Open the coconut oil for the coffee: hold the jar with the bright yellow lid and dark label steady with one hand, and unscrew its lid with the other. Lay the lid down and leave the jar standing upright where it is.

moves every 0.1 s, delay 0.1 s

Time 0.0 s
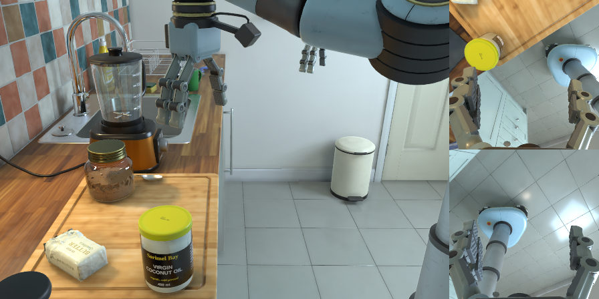C523 R570572577501600500557500582104e631540534 L486552405500600500558500582104e546512356

hold
R499500499499499501500 L499502497
R497502497499497502500 L497507493
R492504494498493503500 L494516486
R487507490496489505500 L489525478
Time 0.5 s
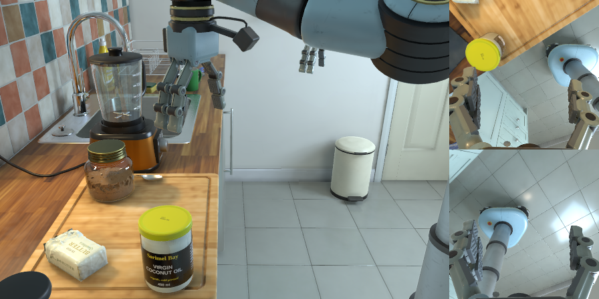C523 R569573577499600499555501584104e631541534 L485554404500600500558500582104e546511356

R483508486494486508500 L486533470
R481508484494485510500 L483537466
R481508484494485510500 L484538465500500501500
R483507485495485510500 L485536467
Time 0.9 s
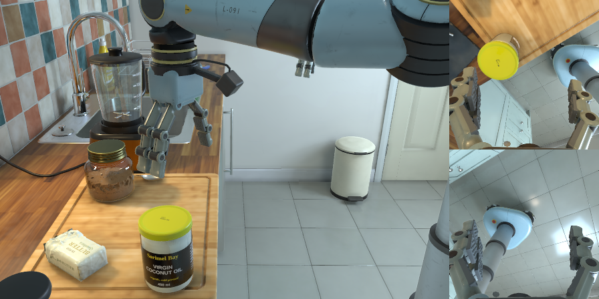C523 R562576571489599490537513592104e630541533 L479568391501600500558499582104e548512354

R486505487496488509500 L488529474
R491503491497493506500 L491519483
R495501496498496503500 L495509491
L499503497
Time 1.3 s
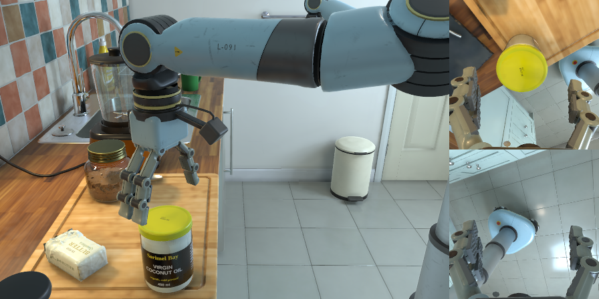C523 R556578566481597483521521595104e630541532 L475579382501600500558499581104e549514355

R500499500
hold
hold
hold
L500504500
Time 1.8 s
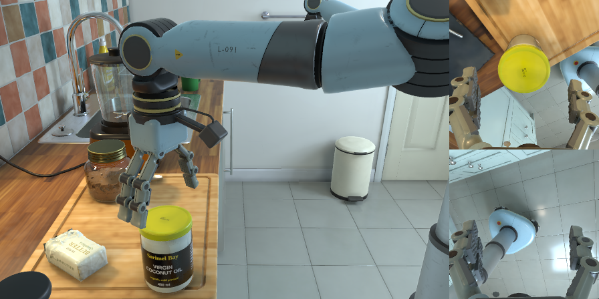C523 R556578566481597482520522596104e630541532 L475579382500600500558500582104e549515355

R501500500 L500510500
L501516500
L501519500
L501517500
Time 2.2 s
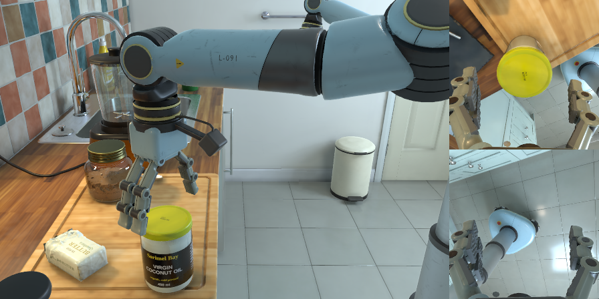C523 R556578566481597482520522596104e630541532 L474583381500600500558500581104e549517357

L500512500
hold
L500501500
hold
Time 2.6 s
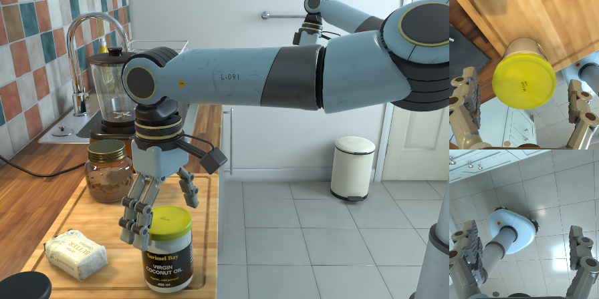C523 R556578566481597482520522596104e630541532 L475588381500600500558500581104e550520359

L501500500500500500461
hold
hold
hold
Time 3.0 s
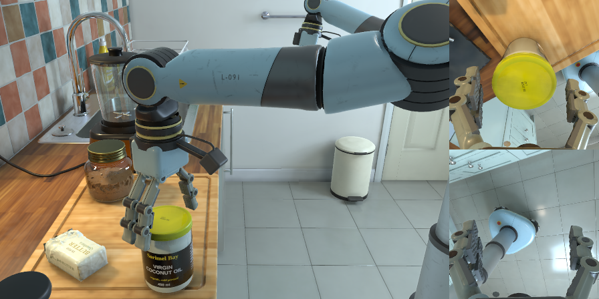C523 R556578566481597482520522596104e630541532 L475588382500600500558500581094e550520359

hold
hold
hold
hold
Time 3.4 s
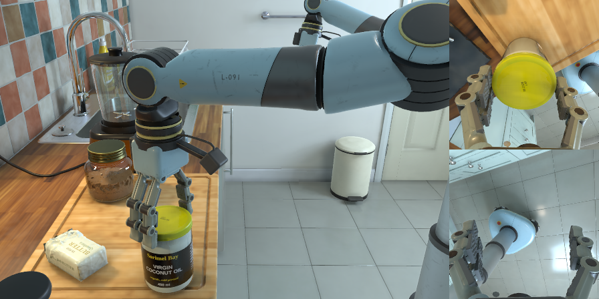C523 R556578566481597482520522596104e630541532 L475588382500600500558500582077e550520359

L500497500
L500494500
L500487500
L501479500
L501477500
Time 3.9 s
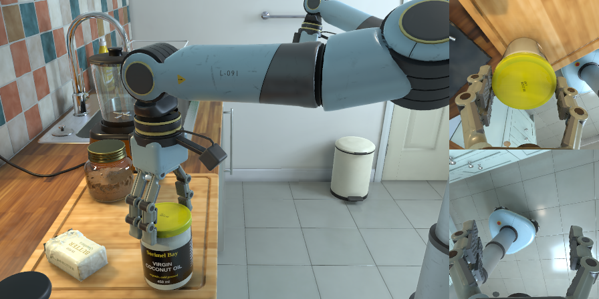C523 R556578566481597482520522596104e630541532 L474586381500600500558500582077e550519359

L501480500
L500487500
L500493500
hold
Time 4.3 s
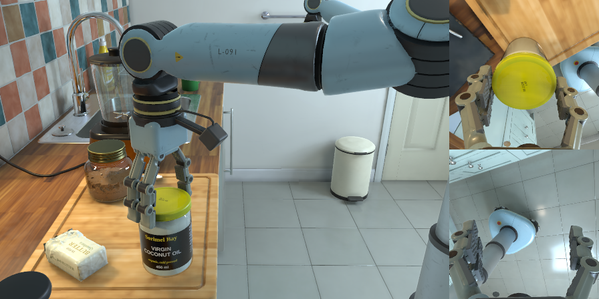C523 R556578566481597482520522596104e630541532 L475580381500600500558500582077e549515356

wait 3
L501497501
hold
hold
L501497500
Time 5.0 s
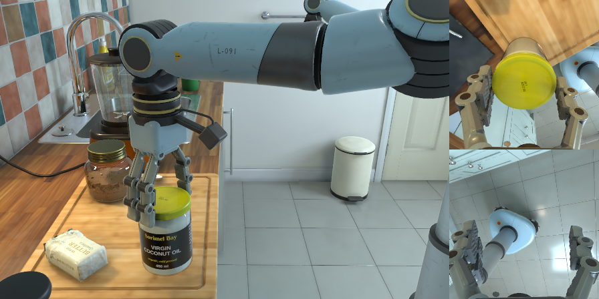C523 R556578566481597482520522596104e630541532 L475579382500600500558500581077e549515356

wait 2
R499500498499499502500 L502496505
R497501497499497503500 L503495511
R495502494498495504500 L503493521
R492502492497493506500 L503492531500501500500
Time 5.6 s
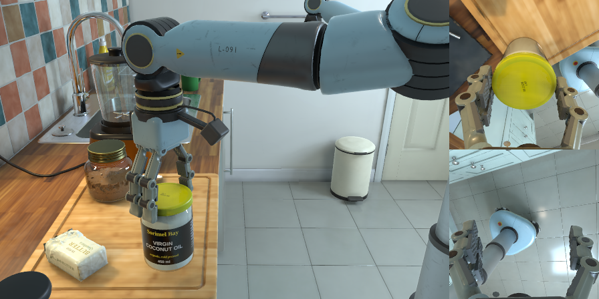C523 R555579565479596480517523596104e631541532 L475579384500600500558500582077e549515356

R488502488497492508500 L501490543500503500500
R486502486496490510500 L500488551501505500500
R485502485496489511500 L498487555501507500500
R485501485496490512500 L496487556501507500500
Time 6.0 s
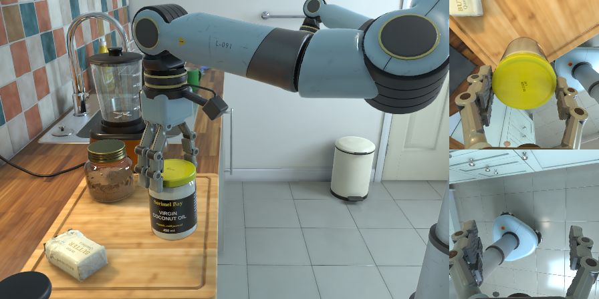C523 R550580560471592473502529596104e630541531 L475575402500600500562500579077e547523366

R485500484496490512500 L496488556500507500500
R485499484496490512500 L496488555500507500500
R485499484496491513500 L497488555501507501500
R485498484496492513500 L498488556501506501500
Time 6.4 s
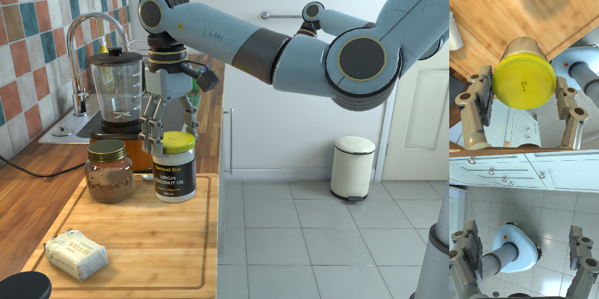C523 R543580553461584463483533593104e630542530 L473571425501600499569500572077e543530388

R486497484496492514500 L501488556501506500500
R486496485496492514500 L503488556500506500500
R486496486496493514500 L504488555501507501500
R486494486497494514500 L507488555501507501500
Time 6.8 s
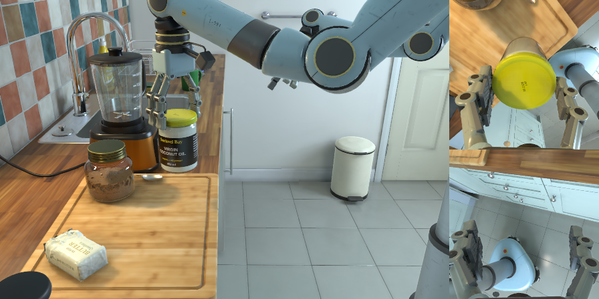C523 R537579547451574453466533588104e631542529 L473567448500600499575500566077e541531409

R486493486497495515500 L510488554501506500500
R486493487497495516500 L512488554500506500500
R487493488497496516500 L514488554501506500500
R487491490497497516500 L517488553501507500500
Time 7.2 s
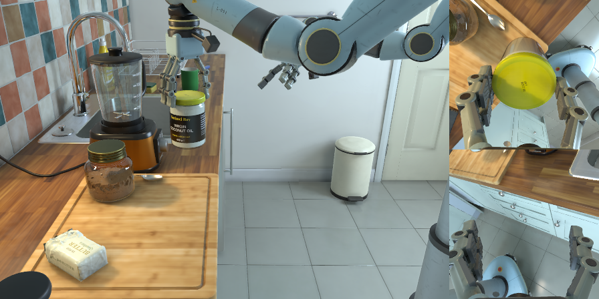C523 R530577541440560446453528584104e631543528 L477563470500600499581500558077e542529428

R487490490497498516500 L520487552501507500500
R486490491498499516500 L522487551500507500500
R487490492498500516500 L523487550501507500500
R487490494498501516500 L524487550501507500500
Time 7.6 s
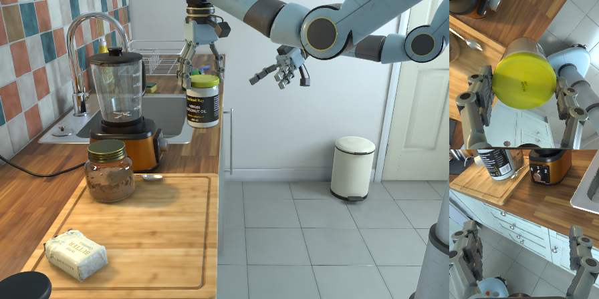C523 R524573538430543443445519582104e631543527 L485559491500600500587500550077e546524445

R488490497498503515500 L524487549501508500500
R488490498499504515500 L525487549500508500500
R489491500499505515500 L524486549500507500500
R490491501499506515500 L522487549501506500500
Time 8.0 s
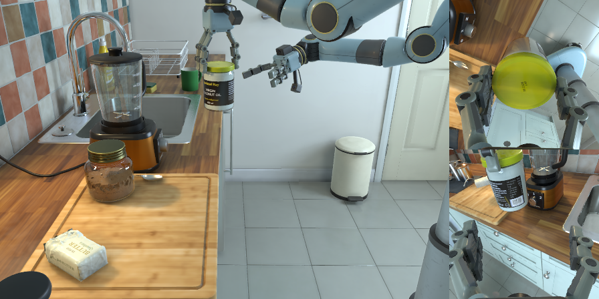C523 R519569536420526445445509583104e631543526 L495555512500600500592500540077e551518459

R492493503499506513500 L516488543501504500500
R493495504499506510500 L511490535501503500500
R495497503500505507500 L507492524
R497497502500503504500 L504494515
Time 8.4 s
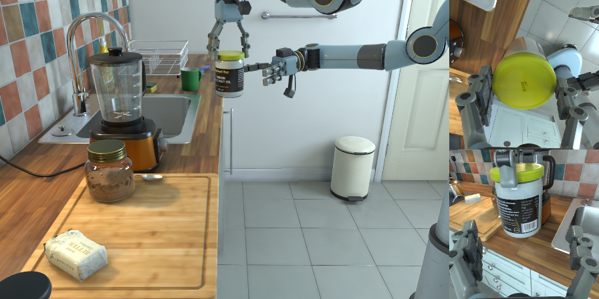C523 R515567538413511452452502588104e631544524 L501552529500600500594500535077e553506469

R500498500500502502500 L502496506
hold
R501500499
hold
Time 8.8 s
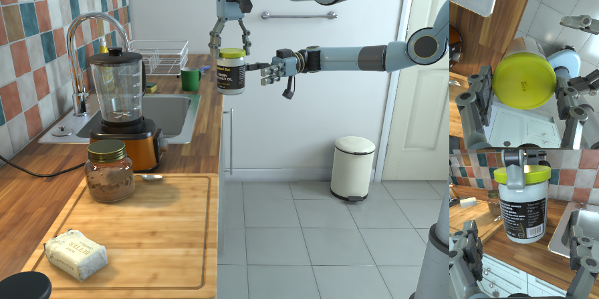C523 R515567538412509454454500589104e631544524 L501551532500600500594500535077e553502471

hold
hold
R501498499
hold
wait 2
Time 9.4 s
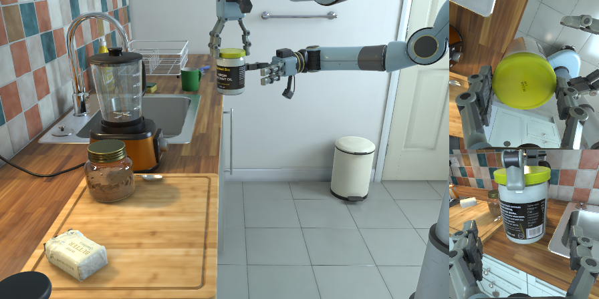C523 R515567538412509454454500589104e631544524 L501551531500600500594500535077e553502471

R496499497
R489500493
R478501487
R470503483
R468502483
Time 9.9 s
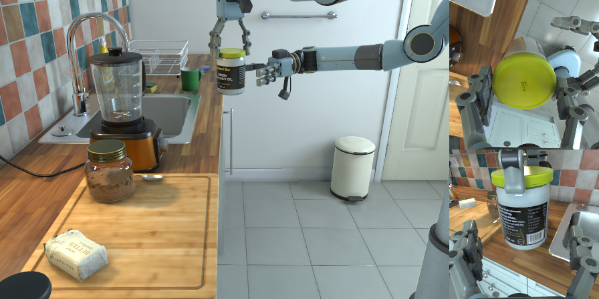C523 R510567536412509454454500589104e627542523 L501551531500600500594500535077e553502471

R473502486
R482501490 L501497500
R490500493
R496500496
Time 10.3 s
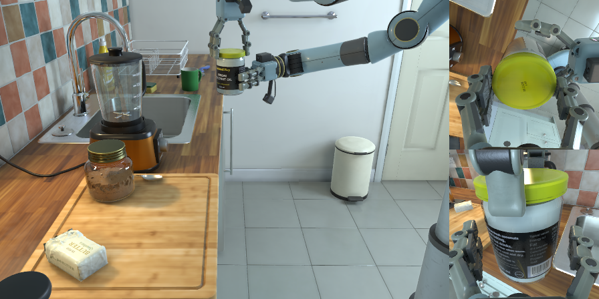C523 R499568530412509454454500589104e616534524 L501551531500600500594500535077e553502471

R499500498
hold
R501499500500500500460
R501499500500500500460
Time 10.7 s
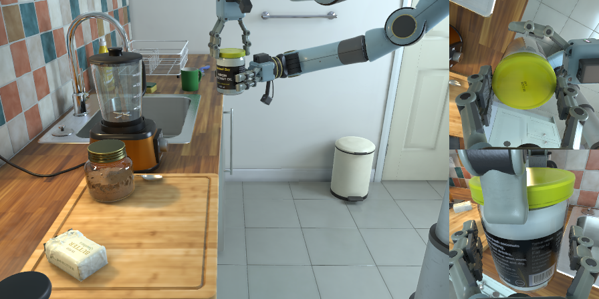C523 R497568529412509454454500589104e615532525 L501551531500600500594500535077e553502471

R501499500500500500460
R501499499500500500464
hold
R501499499
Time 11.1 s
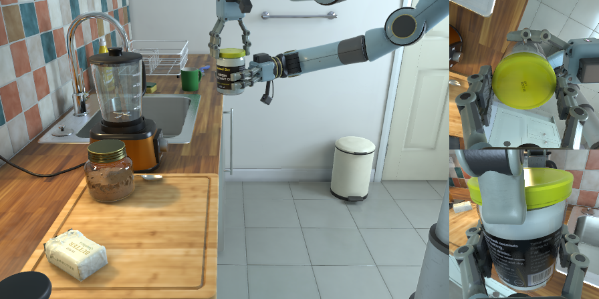C523 R497568529412509454454500589078e615532525 L501551531501600500594499535077e553502471

L500497500500498501500
L500497500500490501500
L500497500500480501500
L499497499500466501500
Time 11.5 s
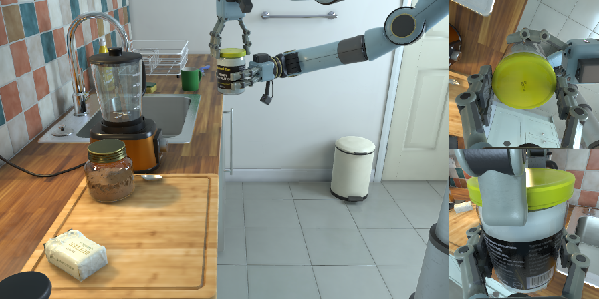C523 R497568529412509453453501588076e614532525 L502551532501600500592499539077e553501471

L499497499499455501500
L499497499499449501500
L499497499500448501500
L499497499500448501500
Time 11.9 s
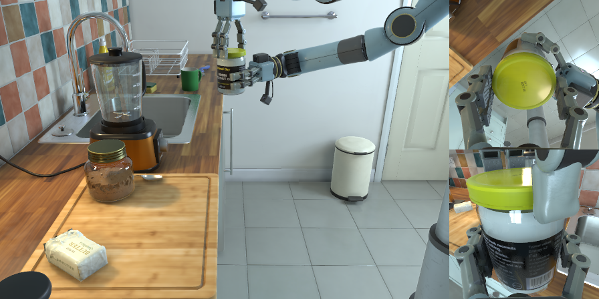C523 R497568529412509454454501589076e614532525 L502551532501600500557499582077e553501471

L499497499499448501500
L500497499499448501500
L500497499500448501500
L500497498500448500500
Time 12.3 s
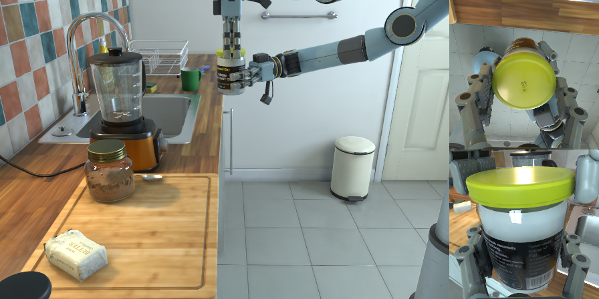C523 R497568529412509454454501589076e614532525 L502551532500600500488500599077e553501471

L499497498500449500500
L499497498500454500500
L500497499500462500500
L501497499500477500500
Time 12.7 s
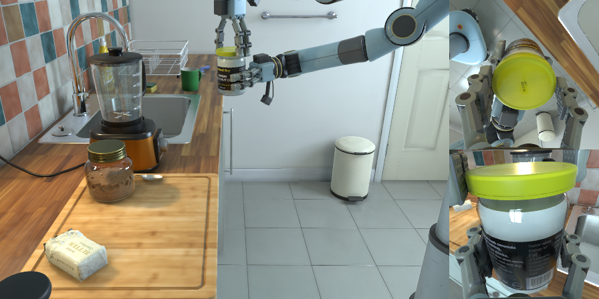C523 R497569529412510454454501589076e614532525 L501550532500600500427500568077e553501471

L501496499
hold
hold
hold
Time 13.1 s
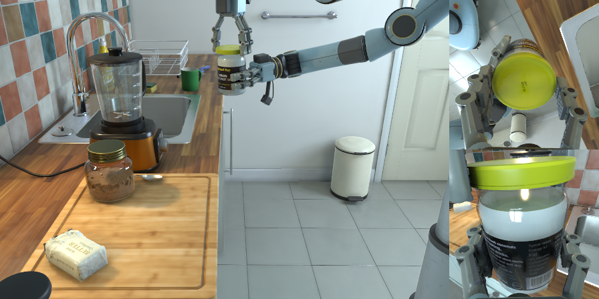C523 R497569529412509454454500589076e615532525 L501549532500600501415500552077e553501471

hold
hold
R500497500
hold
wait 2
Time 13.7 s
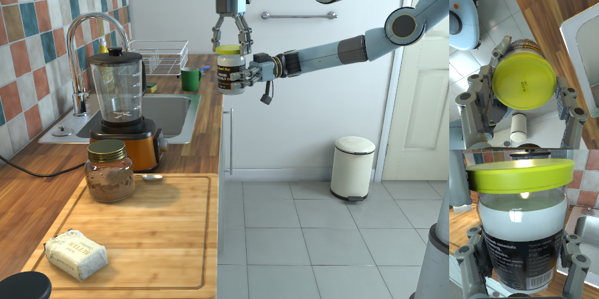C523 R497568529412509454454500589076e614532525 L501549532500600500415500553077e553501471

L501492499
L500486496
L493483485
L486487471
R500498499 L477492459499502500500
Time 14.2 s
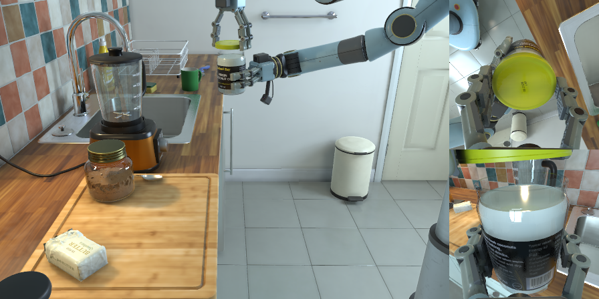C523 R497568529412509454454500589076e614532525 L500545530500600501415500553077e552502471

L470498454499506500500
L467504453499510500500
L468509454500512500500
L471516455500512500500
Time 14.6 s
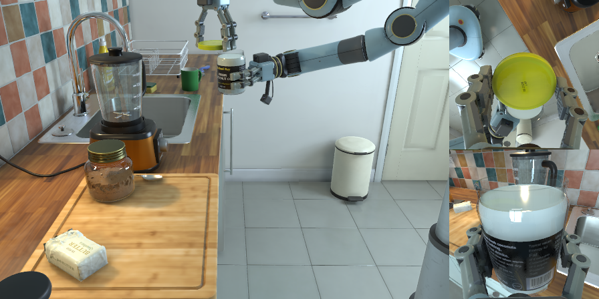C523 R497568529412509454454500589076e614532525 L489543512500600500419500559077e546508461

L473521455500512500500
L476526456500513501500
L480530456500513501500
L485534457500512500500
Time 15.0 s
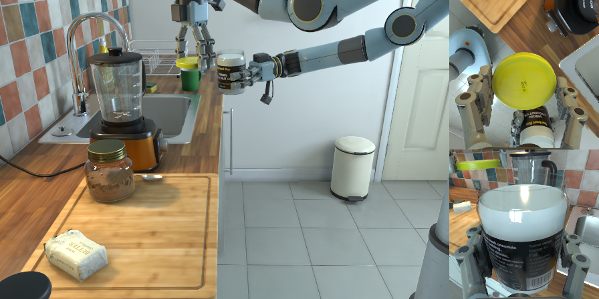C523 R497568529412509454454500589076e614532525 L477552494500600500431500573077e540514449

L489535458500511500500
L493536457499511501500
L497536456499512501500
L501535456500512500500
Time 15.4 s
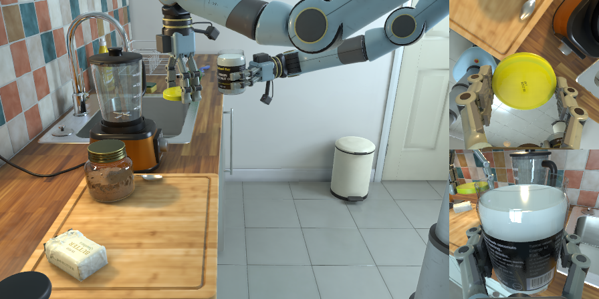C523 R497568529412509454454500589076e614532525 L472567477500600500444500583077e539522436

L503535456500511500500
L505535456500511500500
L507535456500511500500
L509536457500510500500
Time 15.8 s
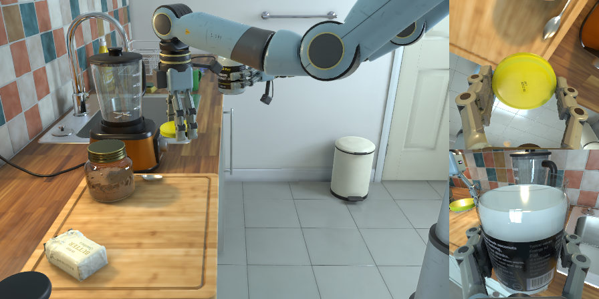C523 R497568529412509454454500589076e614532525 L472582458500600500459500591077e542531422

L510538459500509500500
L510542466500506500500
L509544475
L506540486
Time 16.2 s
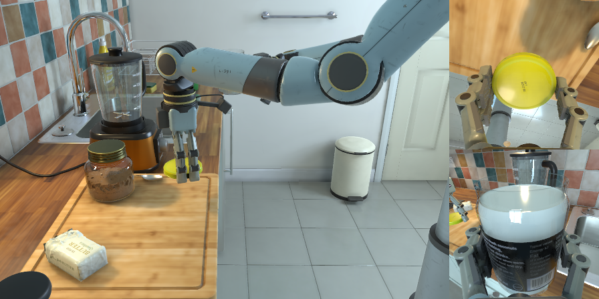C523 R497568529412509454454500589075e614532525 L476598442500600500471500596077e547537408

L504531494499500501500
L502519499
L501511500
L500504500
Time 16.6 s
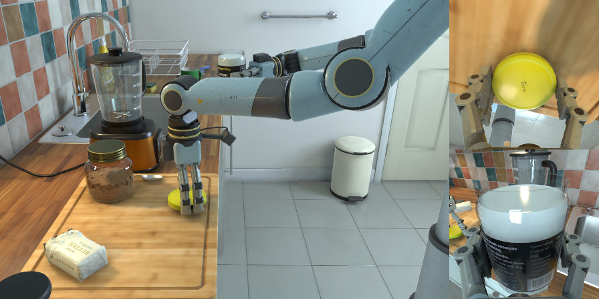C523 R497568529412509454454500589075e614532525 L477612438500600500472500596077e549538408

hold
L501499500
hold
L501497500
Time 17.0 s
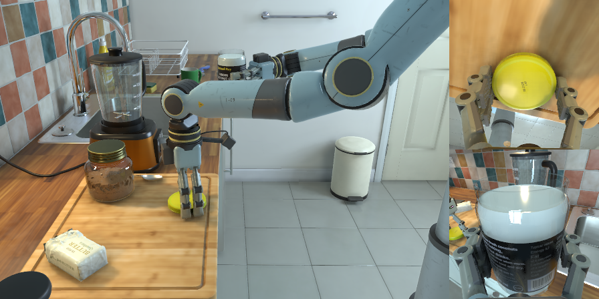C523 R497568529412509454454500589075e614532525 L477613438500600500472500596077e549538409

L500497500
hold
hold
L501501499500500500512
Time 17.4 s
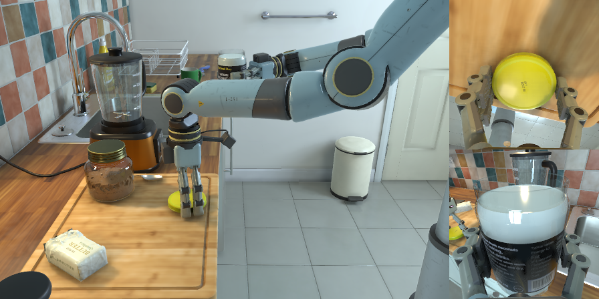C523 R497568529412509454454500589075e614532525 L477612438500600500472500596077e549538409

hold
L501500500
hold
L501499500500500500515
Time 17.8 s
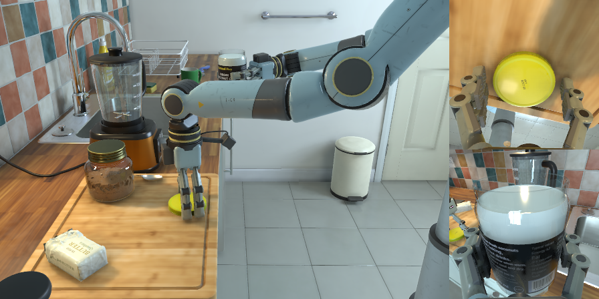C523 R497568529412509454454500589074e614532525 L477613438500600500472500596089e549538409

L501495500
L501488500
L498475503
L496463507
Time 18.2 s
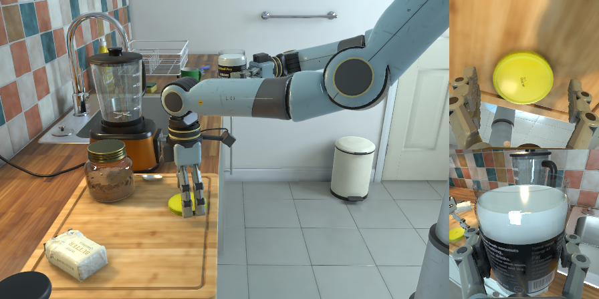C523 R497568529412509454454500589074e614532525 L477611439500600500472500596104e549538408

L492455517
L490454527
L490456536
L491460542500499500500
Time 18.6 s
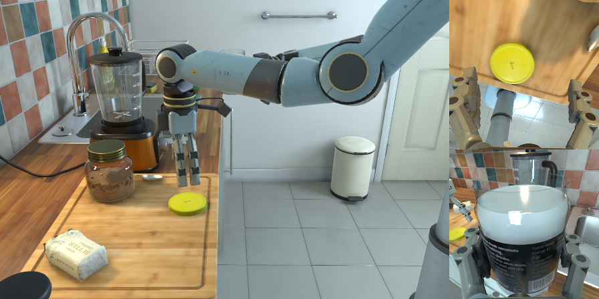C523 R497568529412509454454500589074e614532525 L474594445500600500471500596104e546536411

L492463544500498500500
L493463544
L496463544500498500500
L499462544
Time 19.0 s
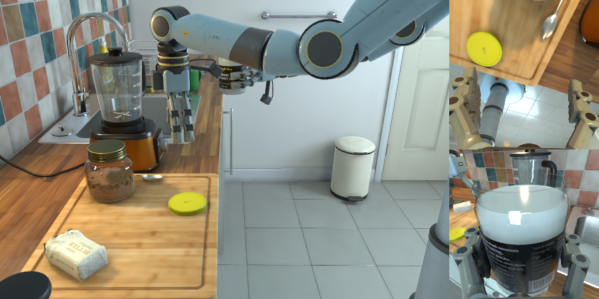C523 R497568529412509454454500589074e614532525 L470579462500600500470500595104e541528426

L503462544501498500500
L507461543
L513463542500498500500
L517464542
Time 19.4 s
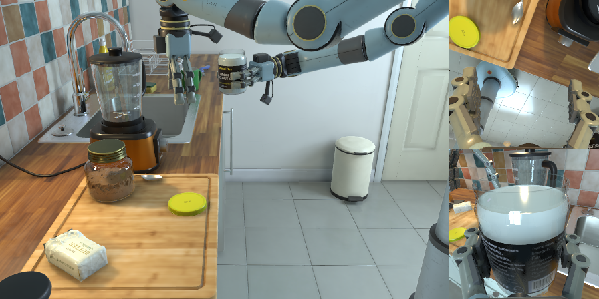C523 R497568529412509454454500589074e614532525 L471563481500600500467500594104e538519440

L522468543500498500500
L526471543
L531477542500498500500
L534481542
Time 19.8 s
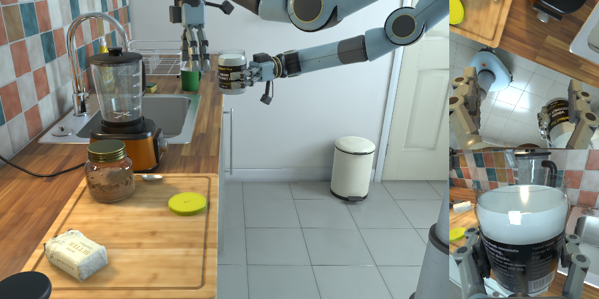C523 R497568529412509454454500589074e614532525 L479550498500600500465500594104e541512452

L536487543500499500500
L536492545501499500500
L532496544
L527498542
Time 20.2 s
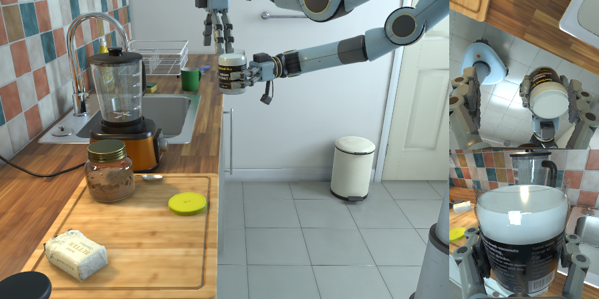C523 R497568529412509454454500589074e614532525 L493545516500600500463500593104e549509464

L519499533500500499500
L511499522
L504499511
hold
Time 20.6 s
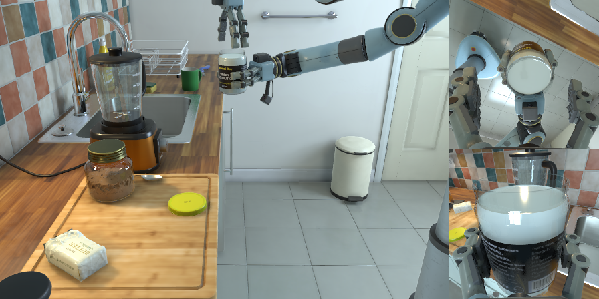C523 R497568529412509454454500589074e614532525 L501544530500600499462501593104e552500471

hold
hold
hold
L501503499
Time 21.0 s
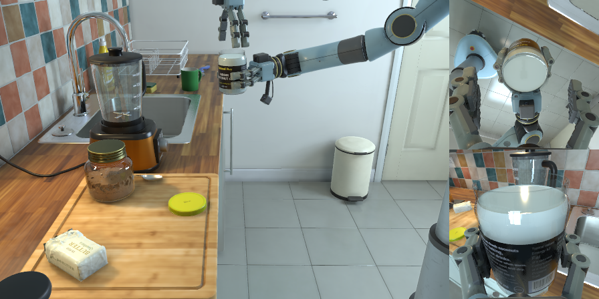C523 R497568529412509454454500589074e614532525 L501544532500600500462500593104e552499472

L502507500
L503514500
L503519501
L503520501
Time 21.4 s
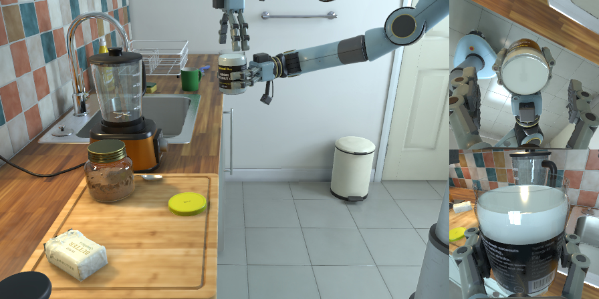C523 R497568529412509454454500589074e614532525 L502547532500600500462500593104e553500472

L503517501
L503512500
L503509500
hold
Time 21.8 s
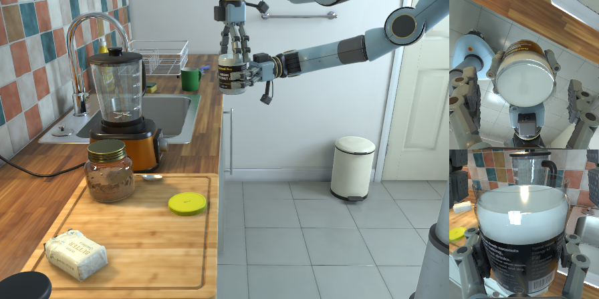C523 R497568529412509454454500589074e614532525 L503555532501600500463500593104e554502471

hold
hold
L500499499500500501460
L500499499500500501460
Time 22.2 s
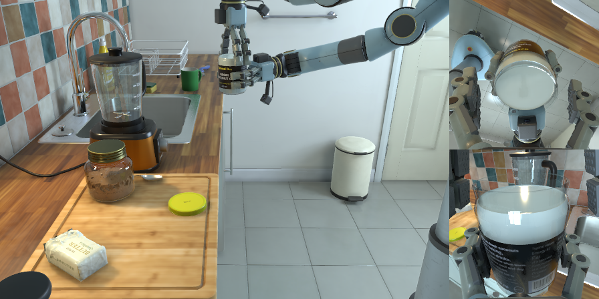C523 R497568529412509454454500589074e614532525 L503556532500600500463500593104e554502471

L501499499500500500460
hold
hold
hold
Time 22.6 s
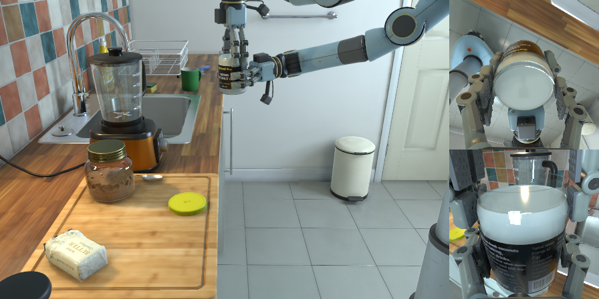C523 R497568529412509454454500589074e614532525 L503556532500600500463500593076e554503471

hold
hold
R500498500500500500522
hold
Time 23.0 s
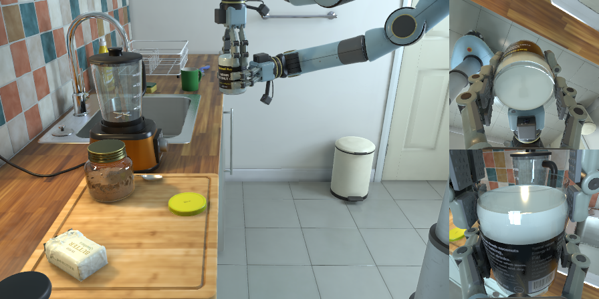C523 R497568529412509454454500589074e614532525 L503556532500600500463500593075e554503471

hold
hold
hold
hold
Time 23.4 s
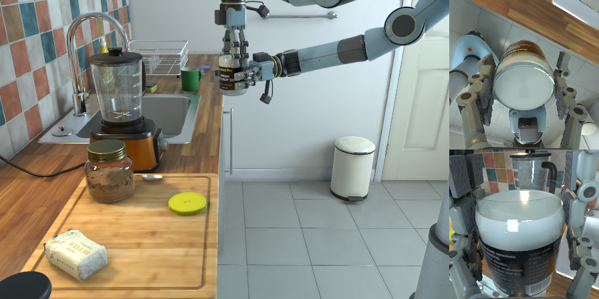C523 R497568529412509454454500589102e614532525 L503557532500600500463500593075e554503471

R504500501 L499497499
R509499504 L497496498
R518498509 L493496495
R529497513 L489495492
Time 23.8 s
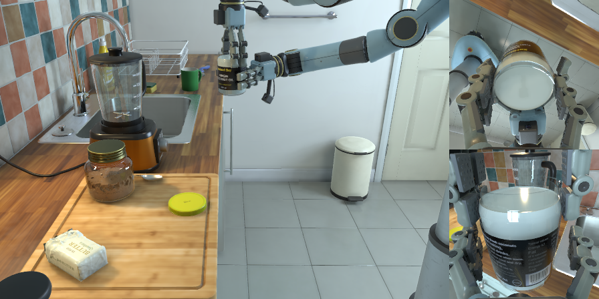C523 R499568530412509454454500589104e616533524 L502556532500600500463500593075e553503471

R537496517 L486496483
R540495519 L484498472
R534495516 L483502460500499500500
R524497510 L484505452500498500500
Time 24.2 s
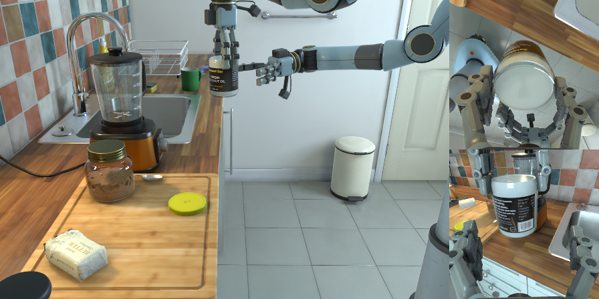C523 R513566538412510454454500589104e628543523 L496556523500600500462500593075e551505467

R513498505 L484507447500497500500
L484507446500494500500
L483507447499492500500
L483507447499492500500
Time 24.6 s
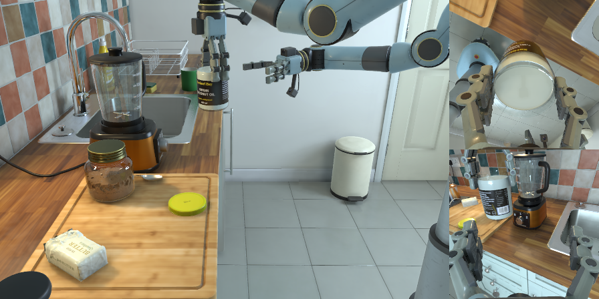C523 R518566540412509454454500589104e634546524 L489559502500600501457499590075e549519455

R501499500 L483507447499492500500
L484507447500492500500
L485507446500492500500
L486507446499492500500
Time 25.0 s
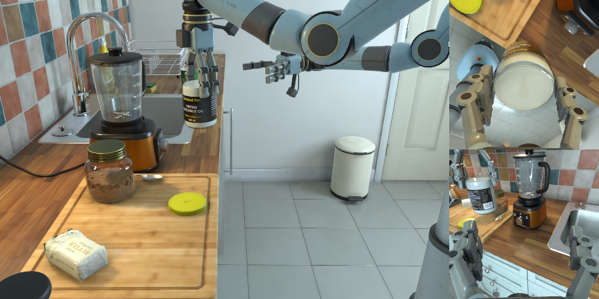C523 R518566540412509454454500589104e634545524 L482563481500600501447499585075e546527440

L487507446499492500500
L489507446499492501500
L491508445500492501500
L493508445500493500500
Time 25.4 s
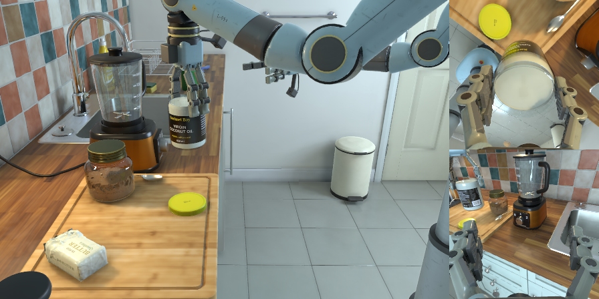C523 R518566540412509454454500589104e634545524 L476567458500600500437500578075e543531423

L495508444499493499500
L496508444499493500500
L498508445499492500500
L500508445500492500500
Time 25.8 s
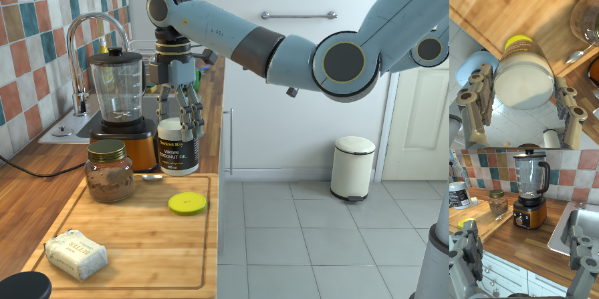C523 R518566540412509454454500589104e634545524 L474572436500600501430500571075e542532403

L501508445500492500500
L502508444499493500500
L503508444499493500500
L503508445499492500500
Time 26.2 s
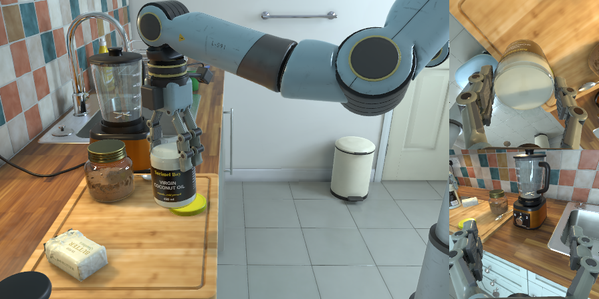C523 R518566540412509454454500589104e634545524 L474576413500600501422500563075e545529382

L503508445499493500500
L503509445499495500500
L502513451500497500500
L501520461
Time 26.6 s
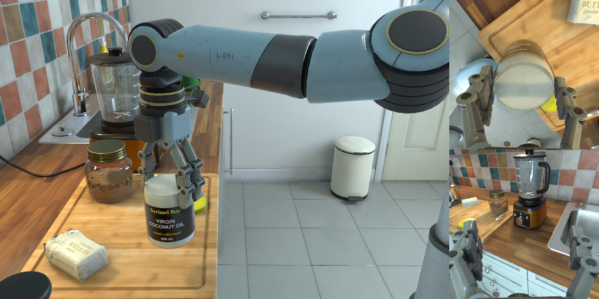C523 R518566540412509454454500589104e634545524 L475581391500600500417500556075e548521363

L500523475
L500521488
L500515497
L501509501
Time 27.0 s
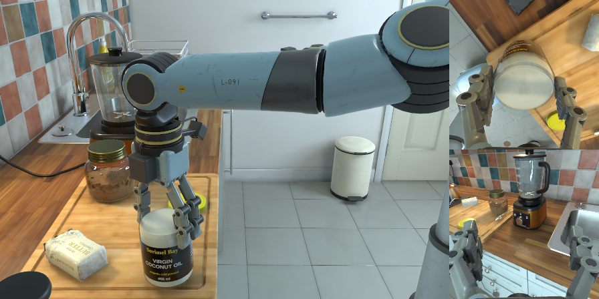C523 R518566540412509454454500589104e634545524 L474591381500600501417500555075e550520360

L501504501
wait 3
L501498500
R501500501 L501497500
R501501502
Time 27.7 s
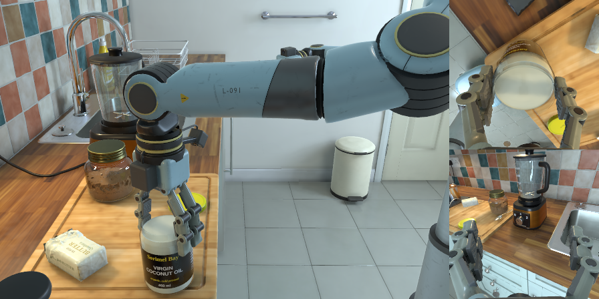C523 R518566540412509454454500589104e634545524 L475593381500600500417500555075e550522362

hold
hold
hold
L501497500499500500528
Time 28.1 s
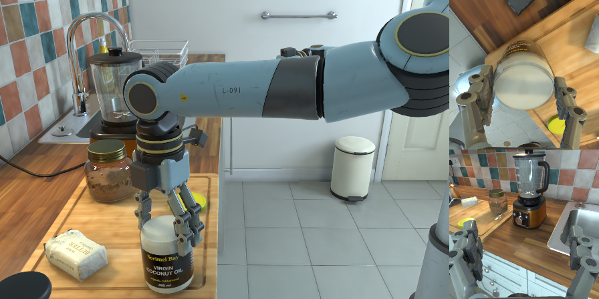C523 R518566540412509454454500589104e634545524 L475593381500600500417500556075e550522361

hold
hold
R501500500
hold
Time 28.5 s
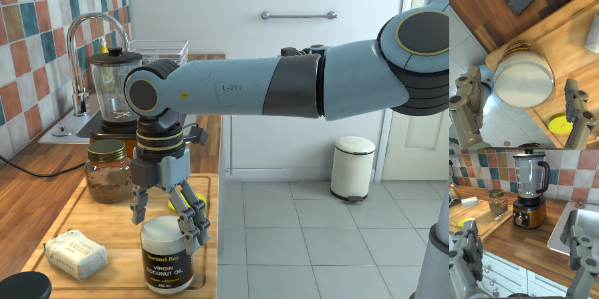C523 R518566540412509454454500589104e634545524 L475592381500600500417500556104e550522361

hold
L501497500
L501492501
L501483500
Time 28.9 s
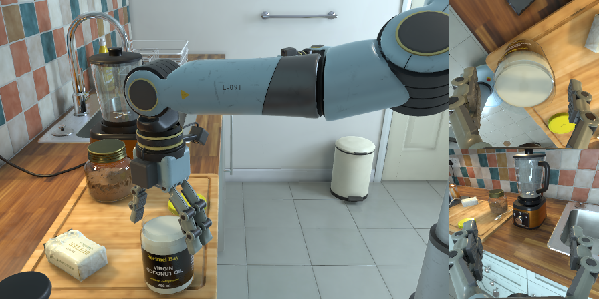C523 R518566540412509454454500589104e634545524 L475592381500600500417500555104e550522361

L501473500
L506466500
L516462503
L526467505501500500500
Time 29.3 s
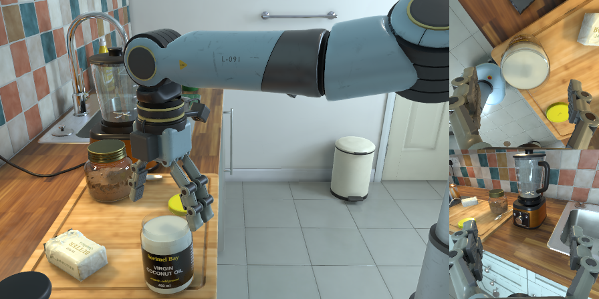C523 R518566540412509454454500589104e634545524 L476581382500600499417500555104e550516356

L531476506501500500500
L529486506
L521492505
L512496503
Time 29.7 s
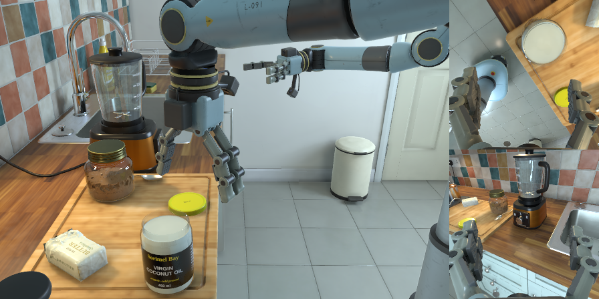C523 R518566540412509454454500589104e634545524 L488572384499600500417499555104e552498342

hold
L502499500
hold
L500499500
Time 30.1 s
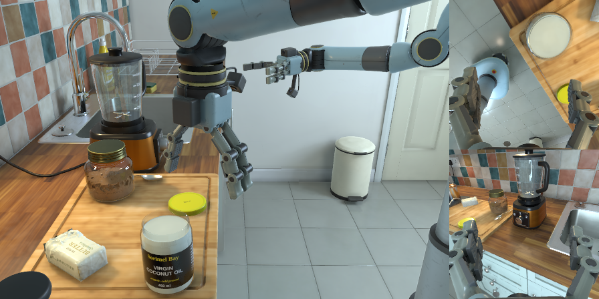C523 R518566540412509454454500589104e634545524 L490571384500600500417500555104e551490340

hold
hold
hold
hold
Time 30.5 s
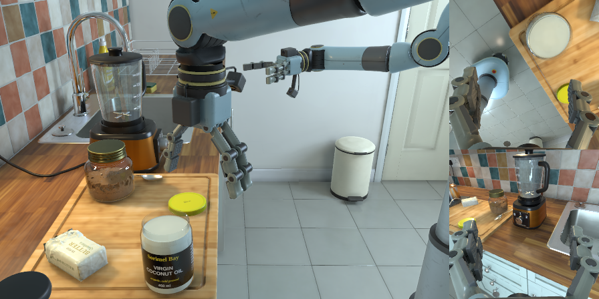C523 R518566540412509454454500589104e634545524 L489571385500600500417500555104e551491340

hold
hold
hold
hold
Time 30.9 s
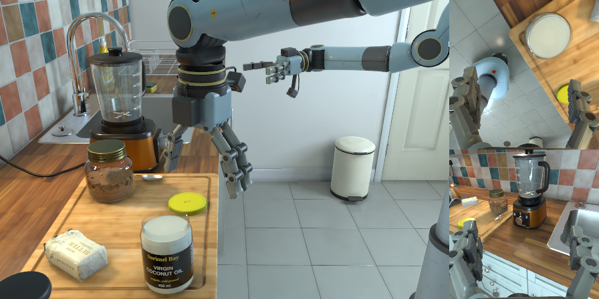C523 R518566540412509454454500589104e634545524 L489571384500600500417500555104e551491340

hold
hold
hold
hold
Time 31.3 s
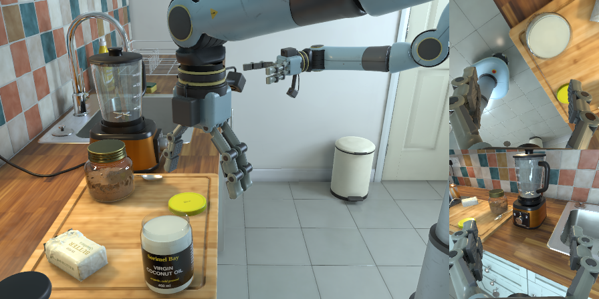C523 R518566540412509454454500589104e634545524 L489571384500600500417500555104e551491340

done
